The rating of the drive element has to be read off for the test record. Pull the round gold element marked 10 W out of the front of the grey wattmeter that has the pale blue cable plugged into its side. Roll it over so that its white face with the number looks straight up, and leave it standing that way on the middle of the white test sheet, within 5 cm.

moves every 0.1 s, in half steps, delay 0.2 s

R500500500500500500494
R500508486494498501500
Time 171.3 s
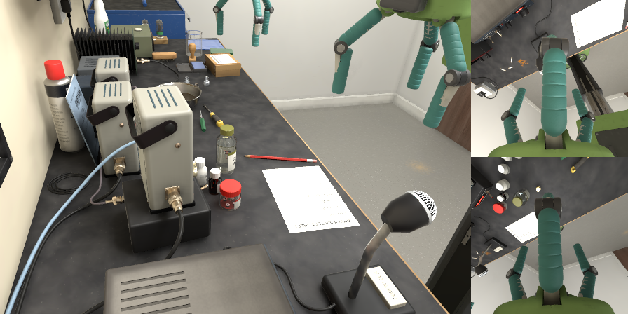C533 R508549433500600500474500596102e553502485 L545539335500600500473500596102e587494281

R498522464486494500492
R496540432474492500500
R497558401462488503494
R499570374450488503500
R502574358442490504494
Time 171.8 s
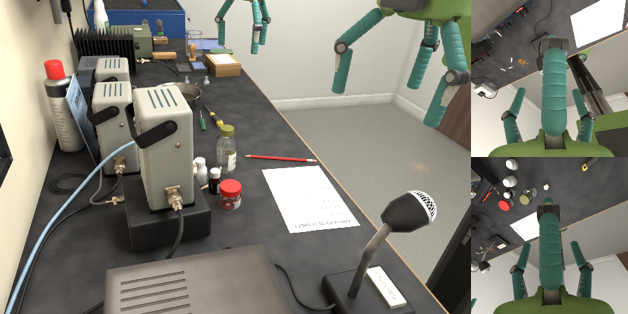C533 R508555422500599486469513594085e552505484 L545539335500600500473500596102e587494281

R502574349434494503500
R502572347428500504494e492560491
R499570356426508505500
R496568369424518505493
R490566386426526505500
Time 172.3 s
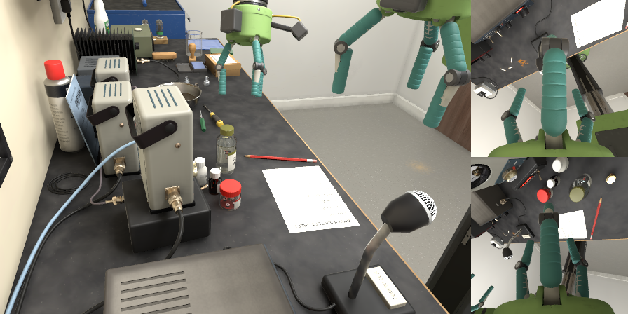C533 R508570393499584445467551579071e549515482 L545539335500600500473500596102e587494281

R488564405428534506494
R487562423432540506500
R487558439436546507494
R492548455444544506500e505540491
R497534470456540506500e485496482
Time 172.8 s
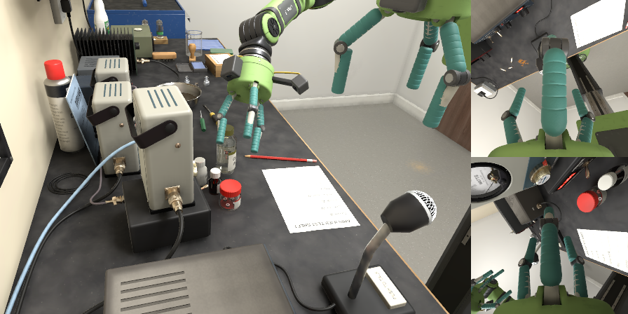C533 R506582376480551416481582554056e551531481 L545539335500600500473500596102e587494281

R495524485466534504500e473476474
R495518493472532503500
R497516492472530503494
R494516491468540503500
R491516493464550502500
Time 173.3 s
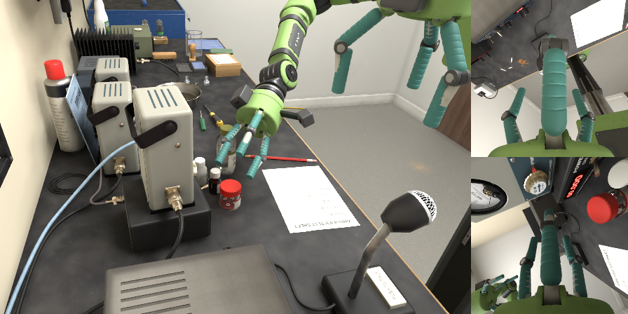C533 R505587372459530414489592537050e548531477 L545539335500600500473500596102e587494281

R485514496462560503500
R480510503462566503500
R477508508464568504500
R476506514466570504500
R479506518470566503500e511572435
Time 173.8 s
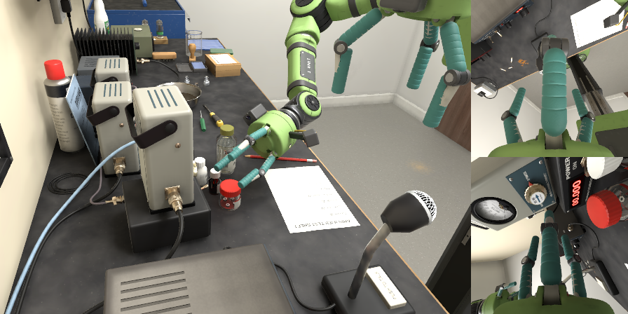C533 R502589371428509432498599515050e549544470 L545539335500600500473500596102e587494281

R483506519476562502500
R489504518482552501500
R495504515488540500500
hold
R499502506496512499500
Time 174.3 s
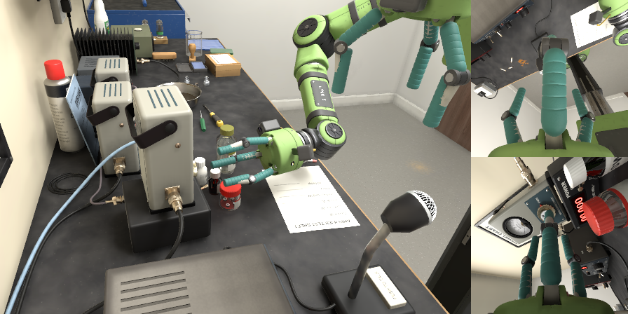C533 R500590374408500461500600501050e551556459 L545539335500600500473500596102e586494281

hold
hold
hold
R485498496500500502493
R472498491
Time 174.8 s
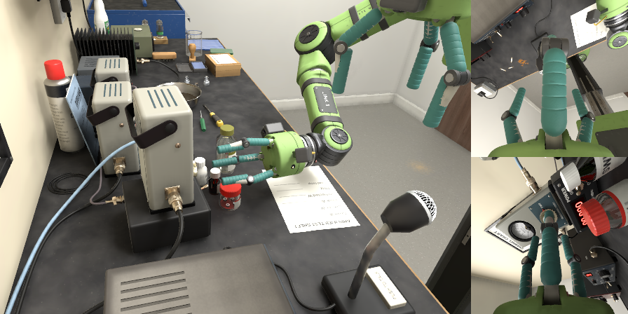C533 R499590375407500464500600500050e552557457 L545539335500600500473500596102e587494281

R459496487
R455498484500498500500
R455498484
R461500486
R472500489
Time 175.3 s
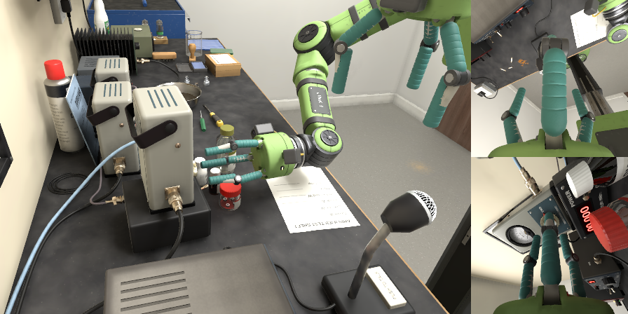C533 R493590373407500464499600500043e550556454 L545539335500600500473500596102e587494281

R481500493
hold
hold
hold
R500500500500500500497
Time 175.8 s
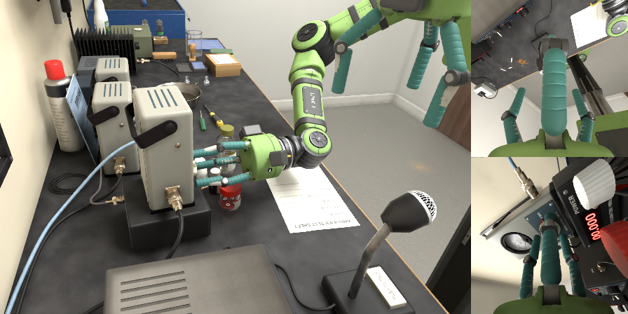C533 R489590371407500463500600500043e549556453 L545539335500600500473500596102e587494281

hold
R500500500500500500460
hold
hold
hold
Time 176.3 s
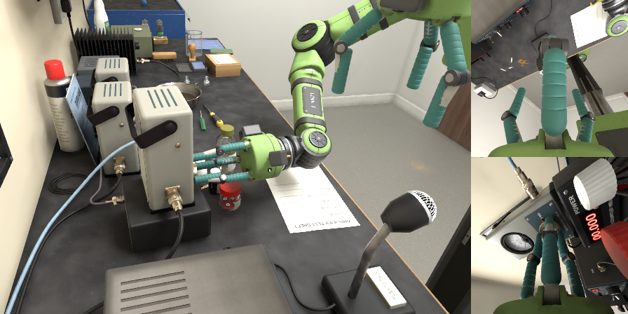C533 R489590371407500463500600500027e549556453 L545539335500600500473500596102e587494281

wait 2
R505500503
R511500504
R522500508
R533498513
R539498514
R539498516
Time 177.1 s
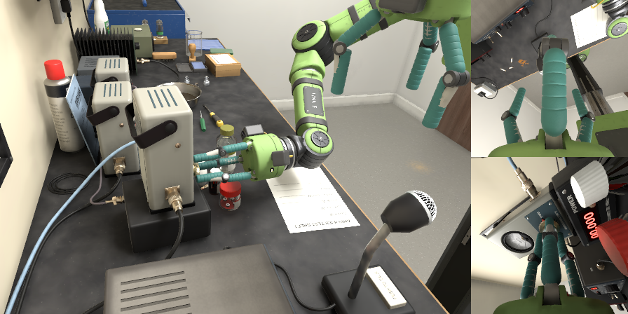C533 R491590372407500464500600500026e550556454 L545539335500600500473500596102e587494281

R539500516
R537500514
R526500510
hold
hold
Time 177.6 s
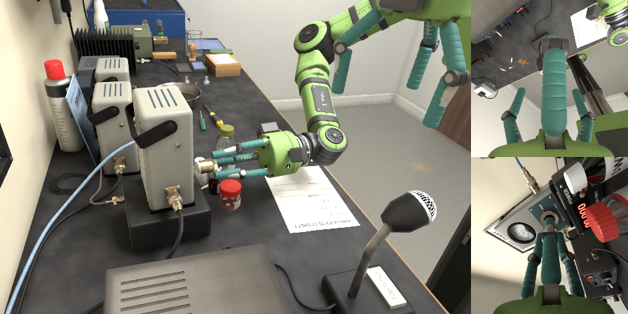C533 R499590375407500463500600500026e552557458 L545539335500600500473500596102e587494281

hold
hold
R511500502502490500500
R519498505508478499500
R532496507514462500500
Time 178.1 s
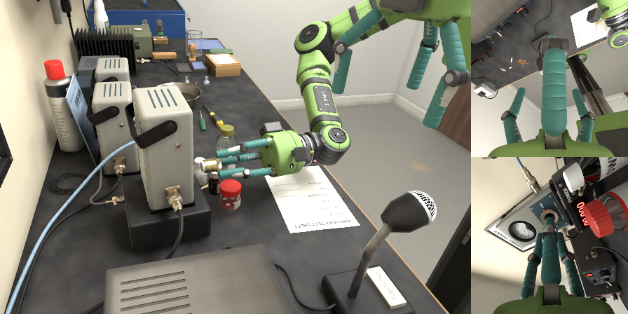C533 R499590375407500463500600500026e552557458 L545539335500600500473500596102e587494281

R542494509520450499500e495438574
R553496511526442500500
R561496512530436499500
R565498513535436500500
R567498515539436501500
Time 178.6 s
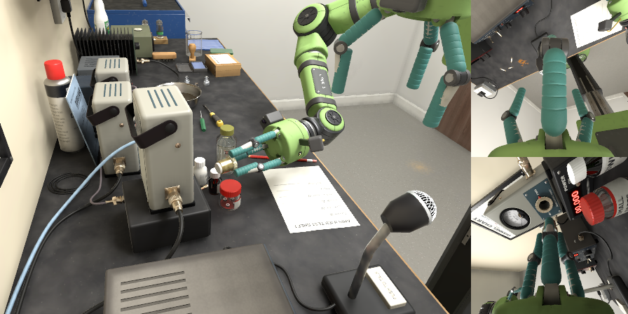C533 R508589377426509433497599516028e552546472 L545539335500600500473500596102e587494281

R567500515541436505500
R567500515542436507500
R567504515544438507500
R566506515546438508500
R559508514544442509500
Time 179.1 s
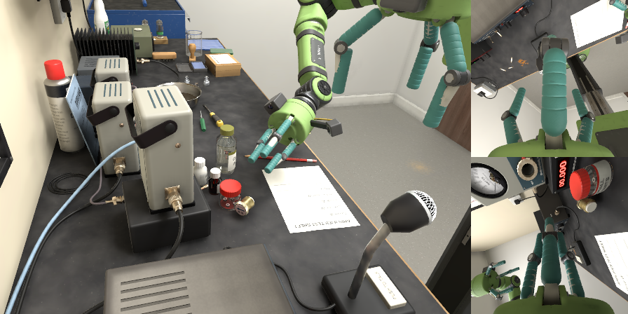C533 R520589379455526414484592536011e554533484 L545539335500600500473500596102e587494281

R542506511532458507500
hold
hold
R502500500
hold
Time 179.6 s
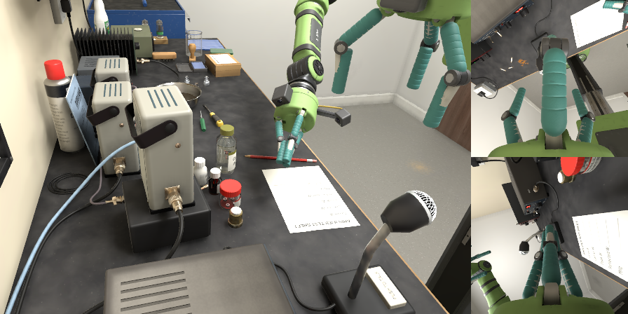C533 R528590381477542412470583547002e556527488 L545539335500600500473500596102e587494281

hold
R497500494507492503538
R496500489514484508500
R490502479523474514500
R487504472530466519500
R482506467537460524500e455472451
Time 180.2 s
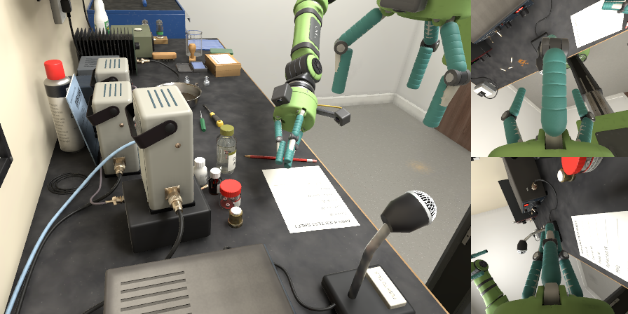C533 R528590380481546413464579550038e554525486 L545539336500600500473500596102e587494281

R480508465541458525500e456478447
R476512468545458527500e455478439
R474514468548460528500
R474514470550460530500
R474516470552462530500
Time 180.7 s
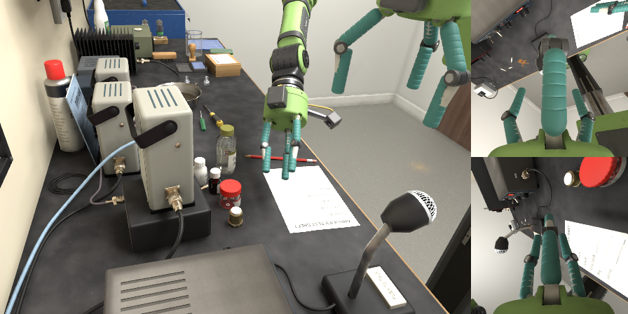C533 R524591373495566425437556554040e545520475 L545539335500600500473500596102e587494281

R475516472552466532500
R475518474554468531500
R476518476554470531500
R476518478554470533500
R476518480554472533500
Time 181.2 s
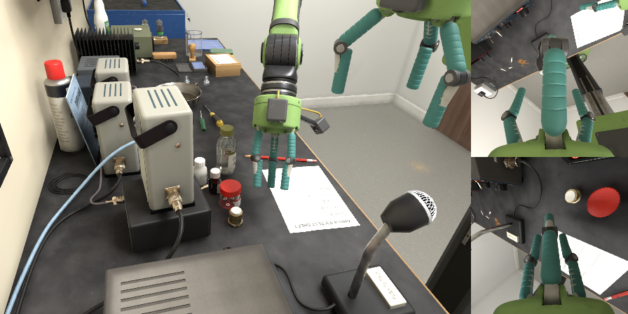C533 R520595368495585448418526551040e536512456 L545539335500600500473500596102e587494281

R477518482555474535500e488462374
R477518486555476535500e496468373
R478518488555478535500e503478376
R481518493553482536500e510488381
R483516495551484536500
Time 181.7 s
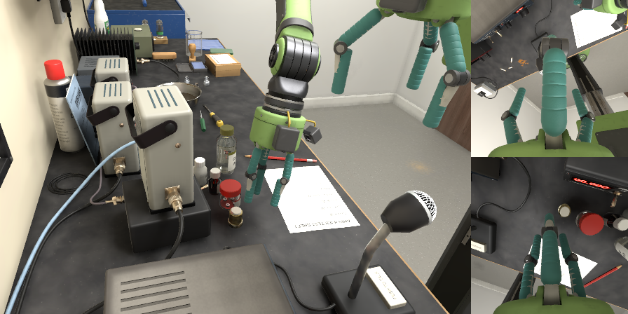C533 R515599364479596483408486535040e534506433 L545539335500600500473500596102e587495281

R486514498544486533500
R490510500535490526500
R494506501523494516500
hold
R498502500
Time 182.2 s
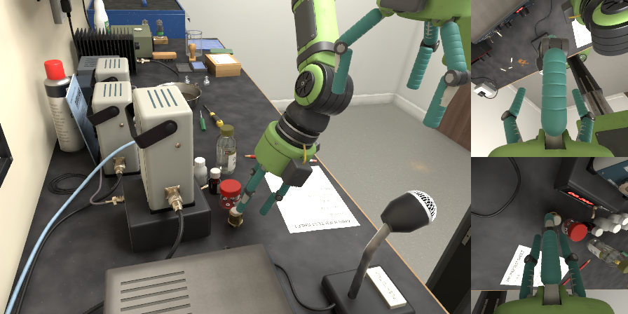C533 R512601364460591507411460520040e537506415 L545539335500600500473500596102e586494281

hold
hold
hold
R496510501
R492522503500500502500e497522507
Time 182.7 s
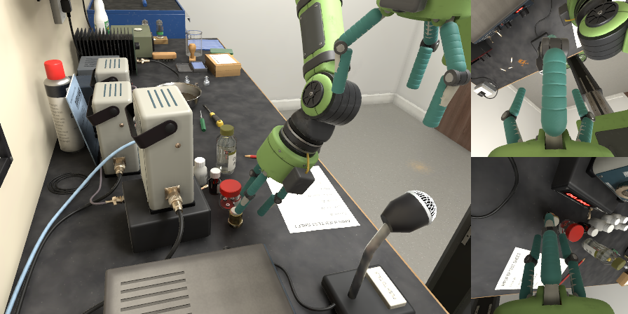C533 R512602364459591509411458518040e537506413 L545539335500600500473500596102e587494281

R489532506e495536509
R489534506e494542511
R489530504
R490522504
R494516501
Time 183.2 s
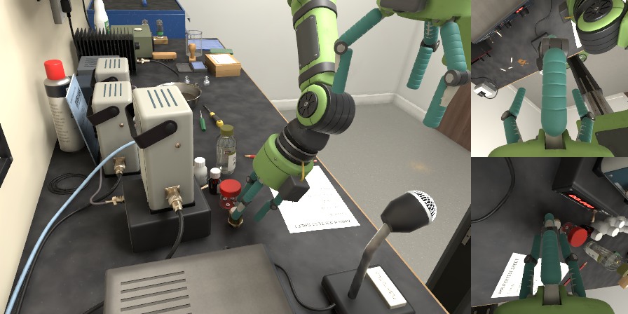C533 R510607365458590509411457518040e537512415 L545539335500600500473500596102e587494281

R496510501
hold
R498502500500498500460
hold
R500500502
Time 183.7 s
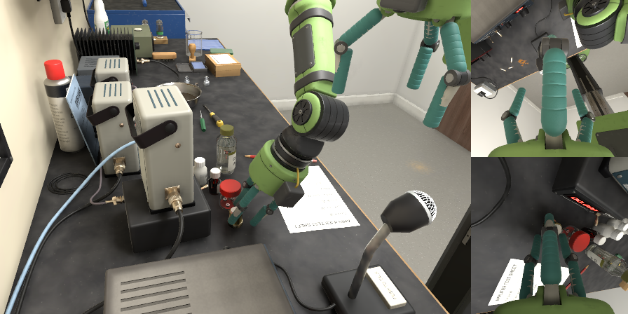C533 R509609365458590509411457518035e537514415 L545539335500600500473500596102e587494281

hold
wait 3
R500490500
R502480500
R504464499
R508454501
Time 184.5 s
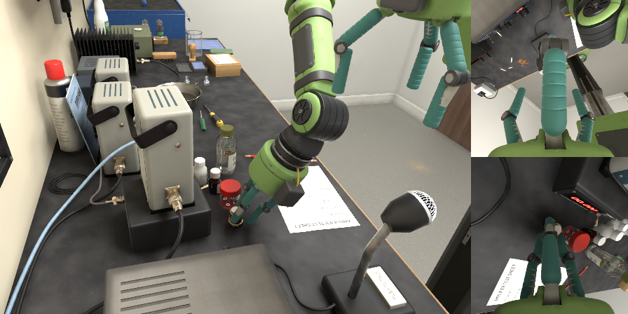C533 R509608365458590508411457518028e537513415 L545539335500600500473500596102e587494281

R511452502
R511456502
R509470503
hold
hold
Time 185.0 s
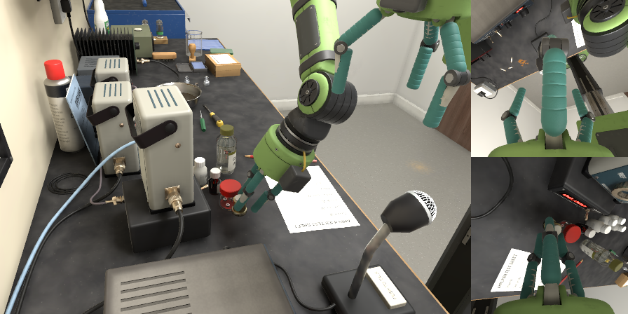C533 R511600365458590508411457518028e536507417 L545539335500600500473500596102e587494281

hold
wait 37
R500500500498500498500
R506498501493502493500
R515498504483504487500
R525496506474508478500
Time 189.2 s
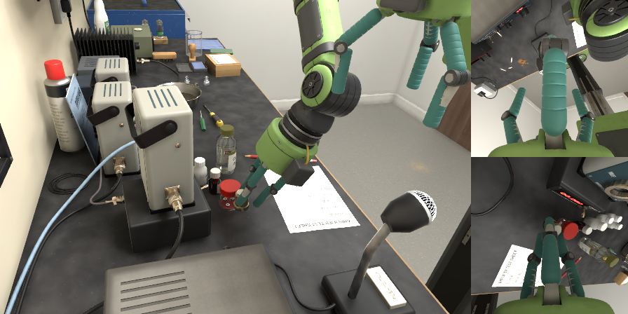C533 R511599365458591508411458518028e536506418 L545539335500600500473500596102e587494281

R534496510464510470500
R541496513457514465500
R544496517453518462500
R544496521453522462500
R543496523453524462500
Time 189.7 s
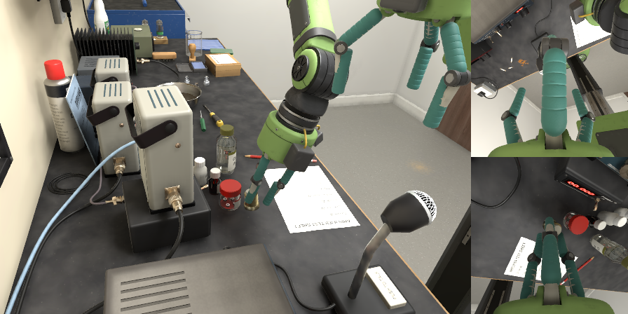C533 R518598367477597489407482532027e534507434 L545539335500600500473500596102e587494281

R543496523453526463500
R541498523453530463500
R539500526455532463500
R537500528455534465500
R534500531456536467500
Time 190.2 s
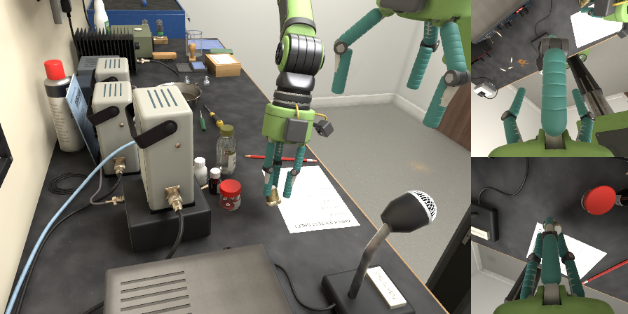C533 R526598372497592461414518549027e536513456 L545539335500600500473500596102e587494281

R534500531458538467500
R534502531458540467500
R532504531460542466500
R532506531462542468500e549530573
R530506531462544468500
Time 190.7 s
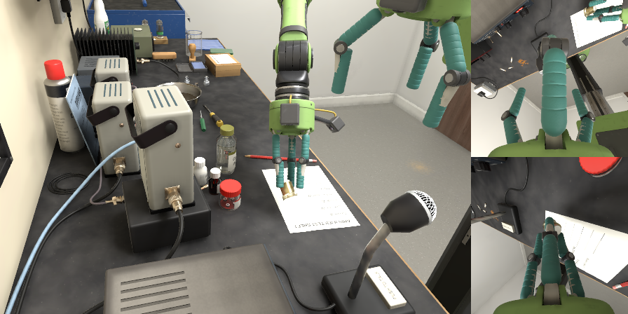C533 R532598377503579438434548558027e545521474 L545539335500600500473500596102e587494281

R528506532464546470500
R528508532466546469500e562540562
R526508530469544473500e563544556
R525510526473540474500e568552551
R522510523476538478500e573558546
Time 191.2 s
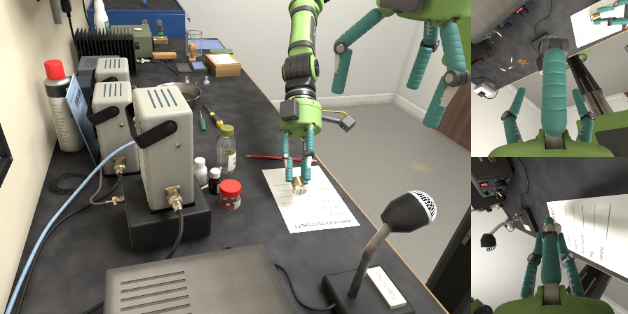C533 R538600383496561421465573558028e555528487 L545539335500600500473500596102e587494281

R520510519479534481500e578564539
R516512520481532483500e583564536
R514512520483530485500
R513512518485530484500
R511514518485530484500
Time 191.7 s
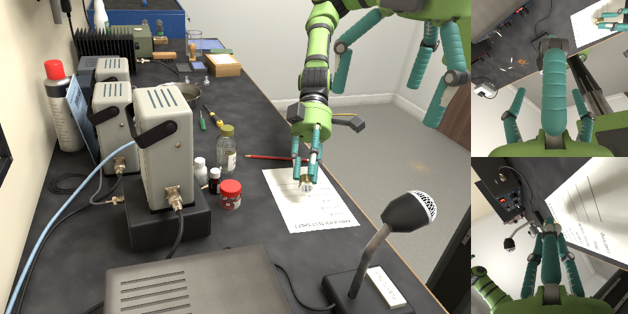C533 R542602387484550415490585552028e570540495 L545539335500600500473500596102e587494281

R511514516485532484500
R509518515487532486500
R508518513487532486500
R506520513490528490500
R504524510
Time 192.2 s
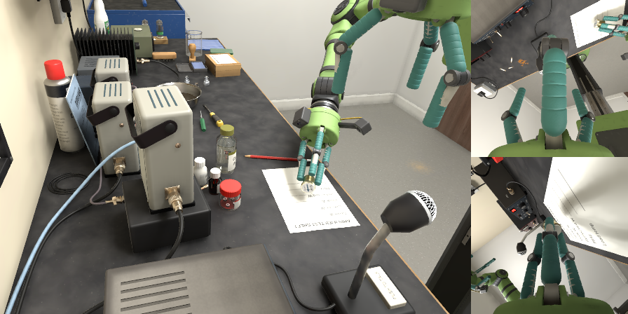C533 R544604390472544415509590543028e587552497 L545539335500600500473500596102e587494281

R501526506497510496500
R500522502
R500518500
R500512500
hold
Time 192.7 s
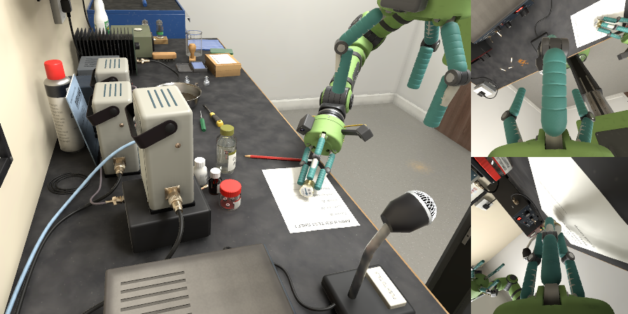C533 R545609391465542416516591539028e594557496 L545539335500600500473500596102e587494281

hold
hold
hold
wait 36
R500500500500500500514
hold
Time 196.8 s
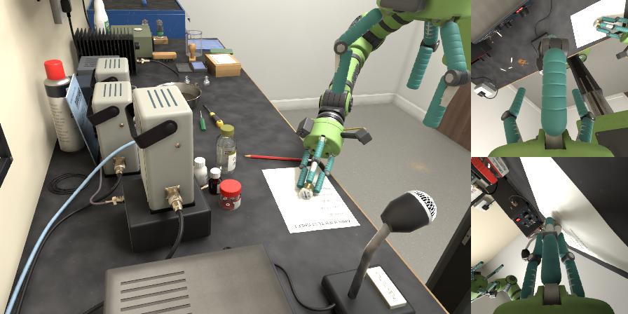C533 R545610391465542416516591539028e594557496 L545539335500600500473500596102e587494281

hold
hold
R502494502
R503480504
R503472506506500497500
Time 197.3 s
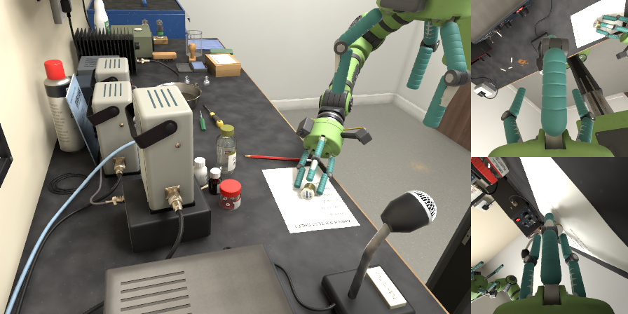C533 R545610391465542416516591539042e594557496 L545539335500600500473500596102e587494281

R503472504515500493500
R500474500527500489500
R499474494540500483500
R494474491551500479500
R492474487559500476500e432542445
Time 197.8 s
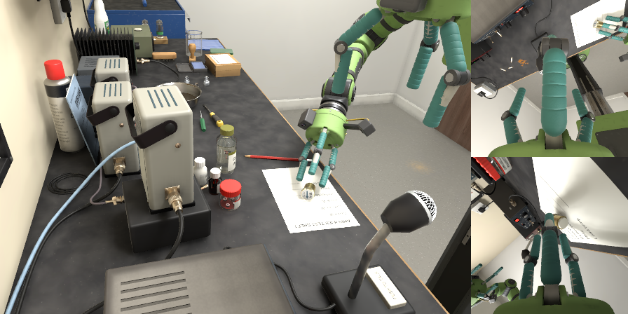C533 R545605392468553422521585549042e596557496 L545539335500600500473500596102e587494281

R491476483562500473500e407548421
R491480481564500473500
R490484479566500472500
R490490479566500472500
R492494477566498472500e378512357
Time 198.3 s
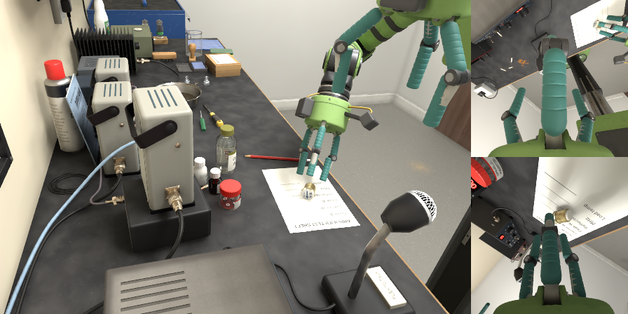C533 R543600388481586453534550579042e580566481 L545539335500600500473500596102e587494281

R492498479566498472500e378486361
R495502483566498472500e382462372
R494508489565500475500e395446386
R497510494559500478500e414442403
R498510498550500481500e436448422
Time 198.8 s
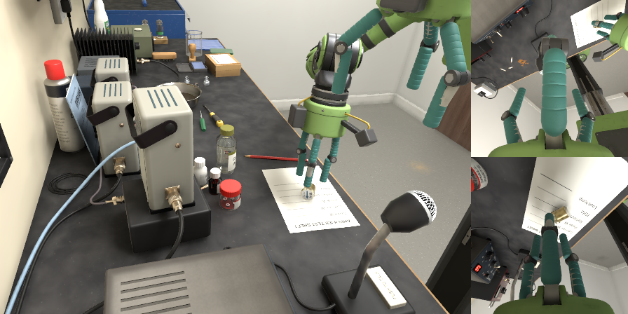C533 R542601384497599490538510592042e557564455 L545539335500600500473500596102e587494281

R498508502534500486500e458460444
Re476476470
R498502502510500496500
hold
hold
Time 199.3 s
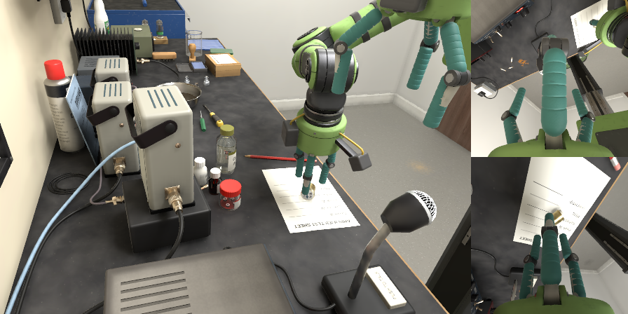C533 R542602384506599514538485591042e548557444 L545539335500600500473500596102e587494281

hold
hold
R504516501e499496506
R507530503e496492511
R507542505498500498500e492486514
R505544505e492486514
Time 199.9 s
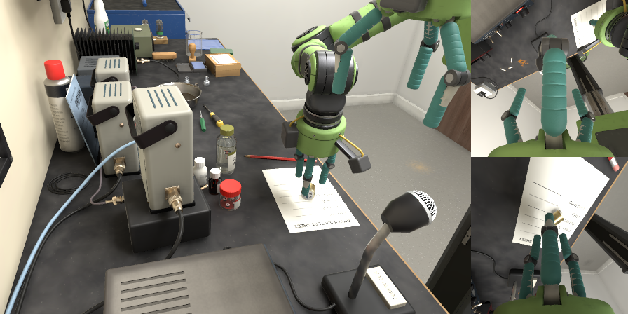C533 R542604384506599514538484591042e548556444 L545539335500600500473500596102e587494281

R503538506e496490511
R503530504
R502520502
R500512502
hold
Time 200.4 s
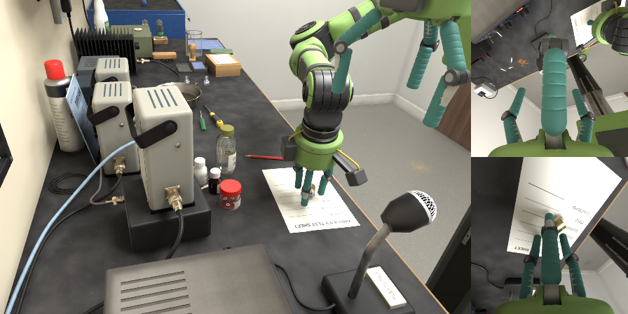C533 R543611385506599514538485591042e547555446 L545539335500600500473500596102e587494281

R500504500500500500460
R500502500500500500460
R502500500500500500460
R502500500
hold
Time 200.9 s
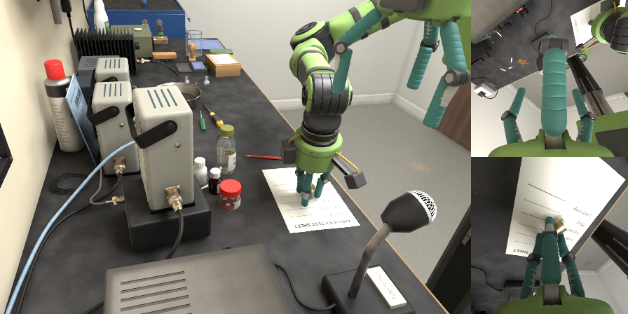C533 R543612385506599514538485591028e547555446 L545539335500600500473500596102e587494281

hold
R500498500
R500490500
R500480500e488482500
R498468500e480470501
R498460500e478466502
R500460500e480468501
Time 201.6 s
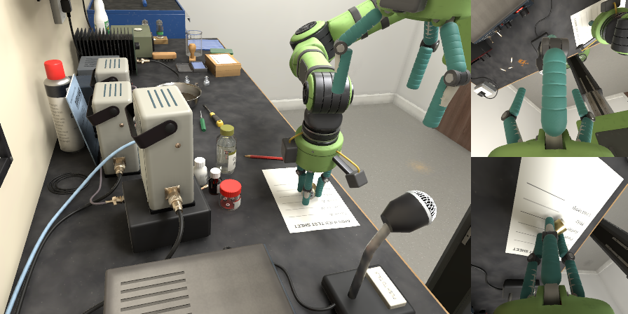C533 R543610385506599514538485591028e546553447 L545539335500600500473500596102e587494281

R500466500e484472501
hold
hold
R500496500
hold
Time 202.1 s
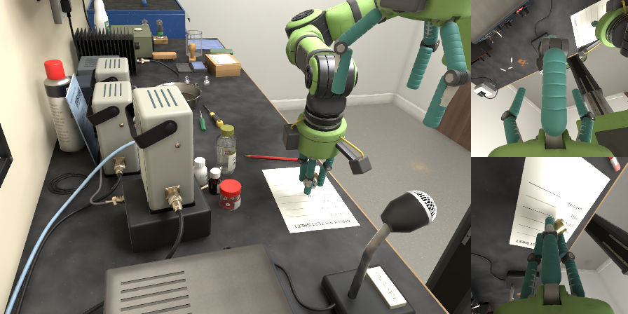C533 R543604385506599513538485591028e543548447 L545539335500600500473500596102e587494281

hold
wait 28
R500498500490500504500
R500498502479500510500
R501496504466500514500
R501496506452498518500
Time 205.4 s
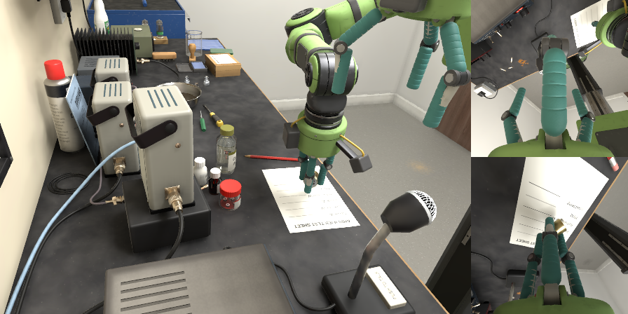C533 R543603385506599511538487592028e544548449 L545539335500600500473500596102e587494281

R501494506445498522500
R501494508439498525500
R504496510437498525500
R504496510435498525500
R504496511435498525500
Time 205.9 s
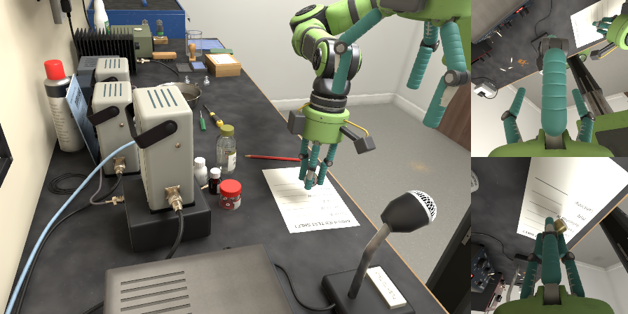C533 R543603386491596475536527589028e552549470 L545539335500600500473500596102e587494281

R504498511434498528500
R502498514434498528500
R504502513434498528500
R504502511436496527500
R506506509435496525500
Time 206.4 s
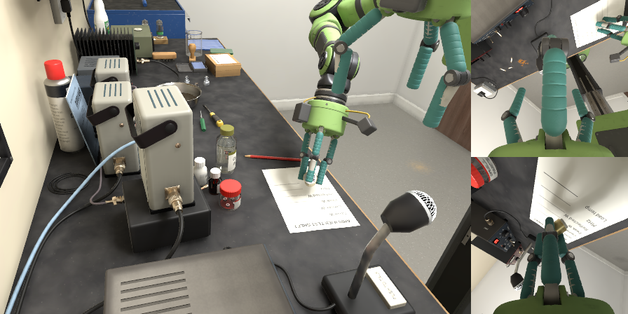C533 R543603388477576439528565571027e569546491 L545539335500600500473500596102e587494281

R508508509437496525500
R508510509441496524500
R506510509449498521500
R501510508458500517500e549542489
R501514504471500511500e524530488
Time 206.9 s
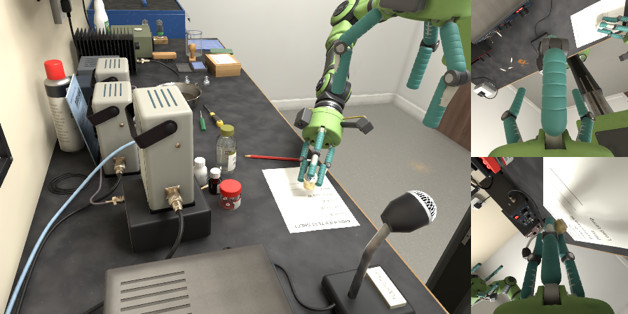C533 R544604389470540414514592538027e586552497 L545539335500600500473500596102e587494281

R498518500e508520488
R498518498e498512490
R500516498e495506493
R500512500e493502497
R500508500e493500497
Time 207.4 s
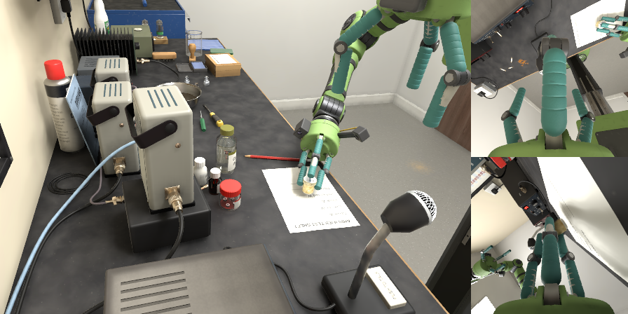C533 R544607390468524408508597523027e589556495 L545539335500600500473500596102e587494281

Re496500499
hold
hold
hold
hold
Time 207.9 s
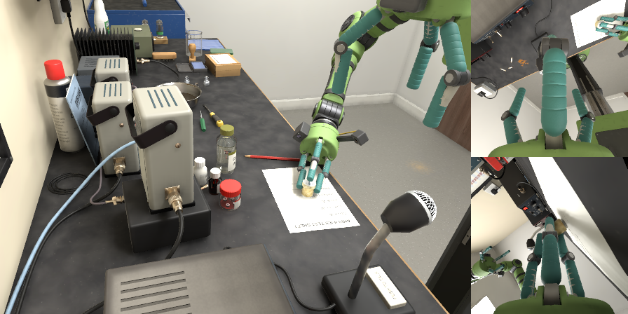C533 R544608390468524408508597523028e588556494 L545539335500600500473500596102e587494281

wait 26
R500500500500500500517
hold
hold
hold
R501498506
R505496515
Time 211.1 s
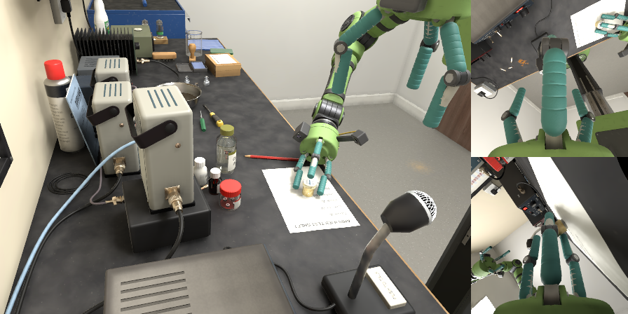C533 R544608390468524408508597523045e588556494 L545539335500600500473500596102e587494281

R511490531e501472520
R518480546e503454532
R521464553500500502532e499434541
R519442553e495418543
R516424544500500500540
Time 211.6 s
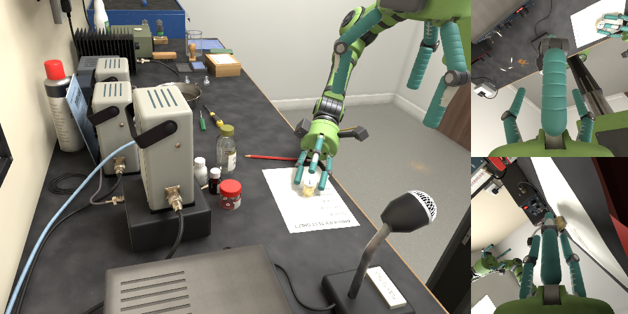C533 R546606396468524408508597523046e589550499 L545539335500600500473500596102e587494281

R512410532500500500539
R507412519
R505426507500500500500
R502446502
hold
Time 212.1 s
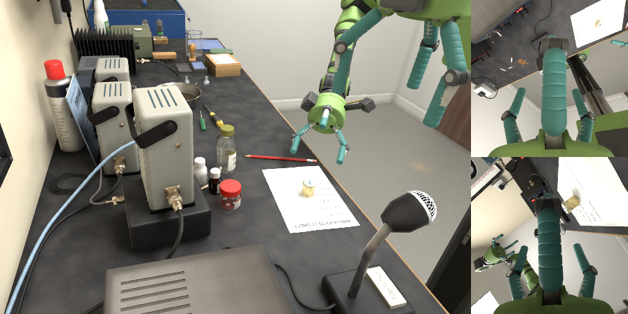C533 R548592402468525409508597523102e588534506 L545539335500600500473500596102e587494281

hold
hold
R500498500
hold
hold
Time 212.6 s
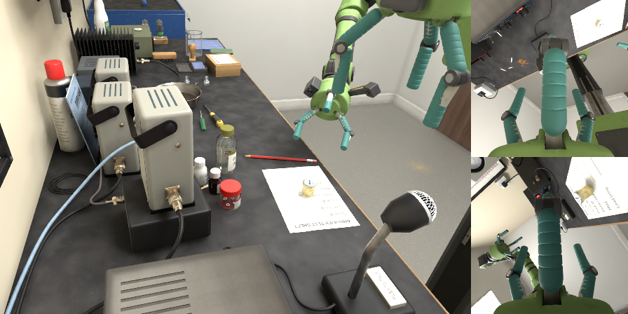C533 R548586402468525409508597523102e587530506 L545539335500600500473500596102e587494281

hold
hold
hold
hold
hold
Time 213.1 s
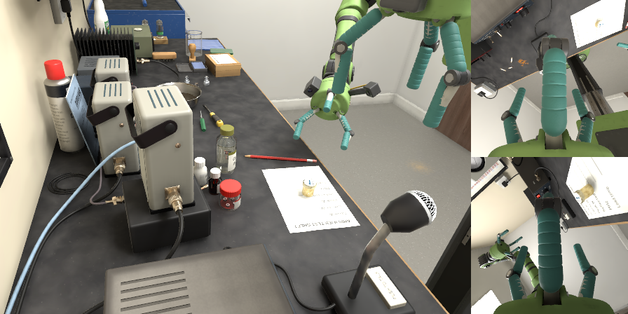C533 R548586402468524409508597523102e587530506 L545539335500600500473500596102e587494281

hold
hold
hold
hold
hold
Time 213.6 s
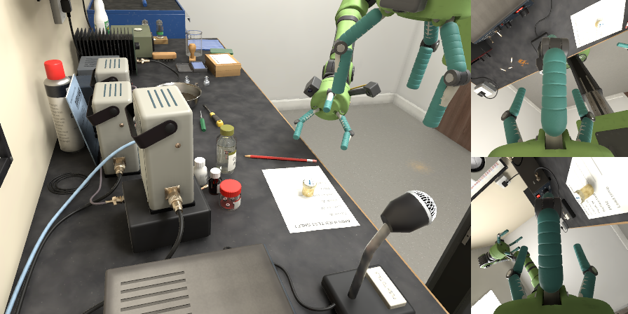C533 R548586402468524409508597523102e587530506 L545539335500600500473500596102e587494281

done
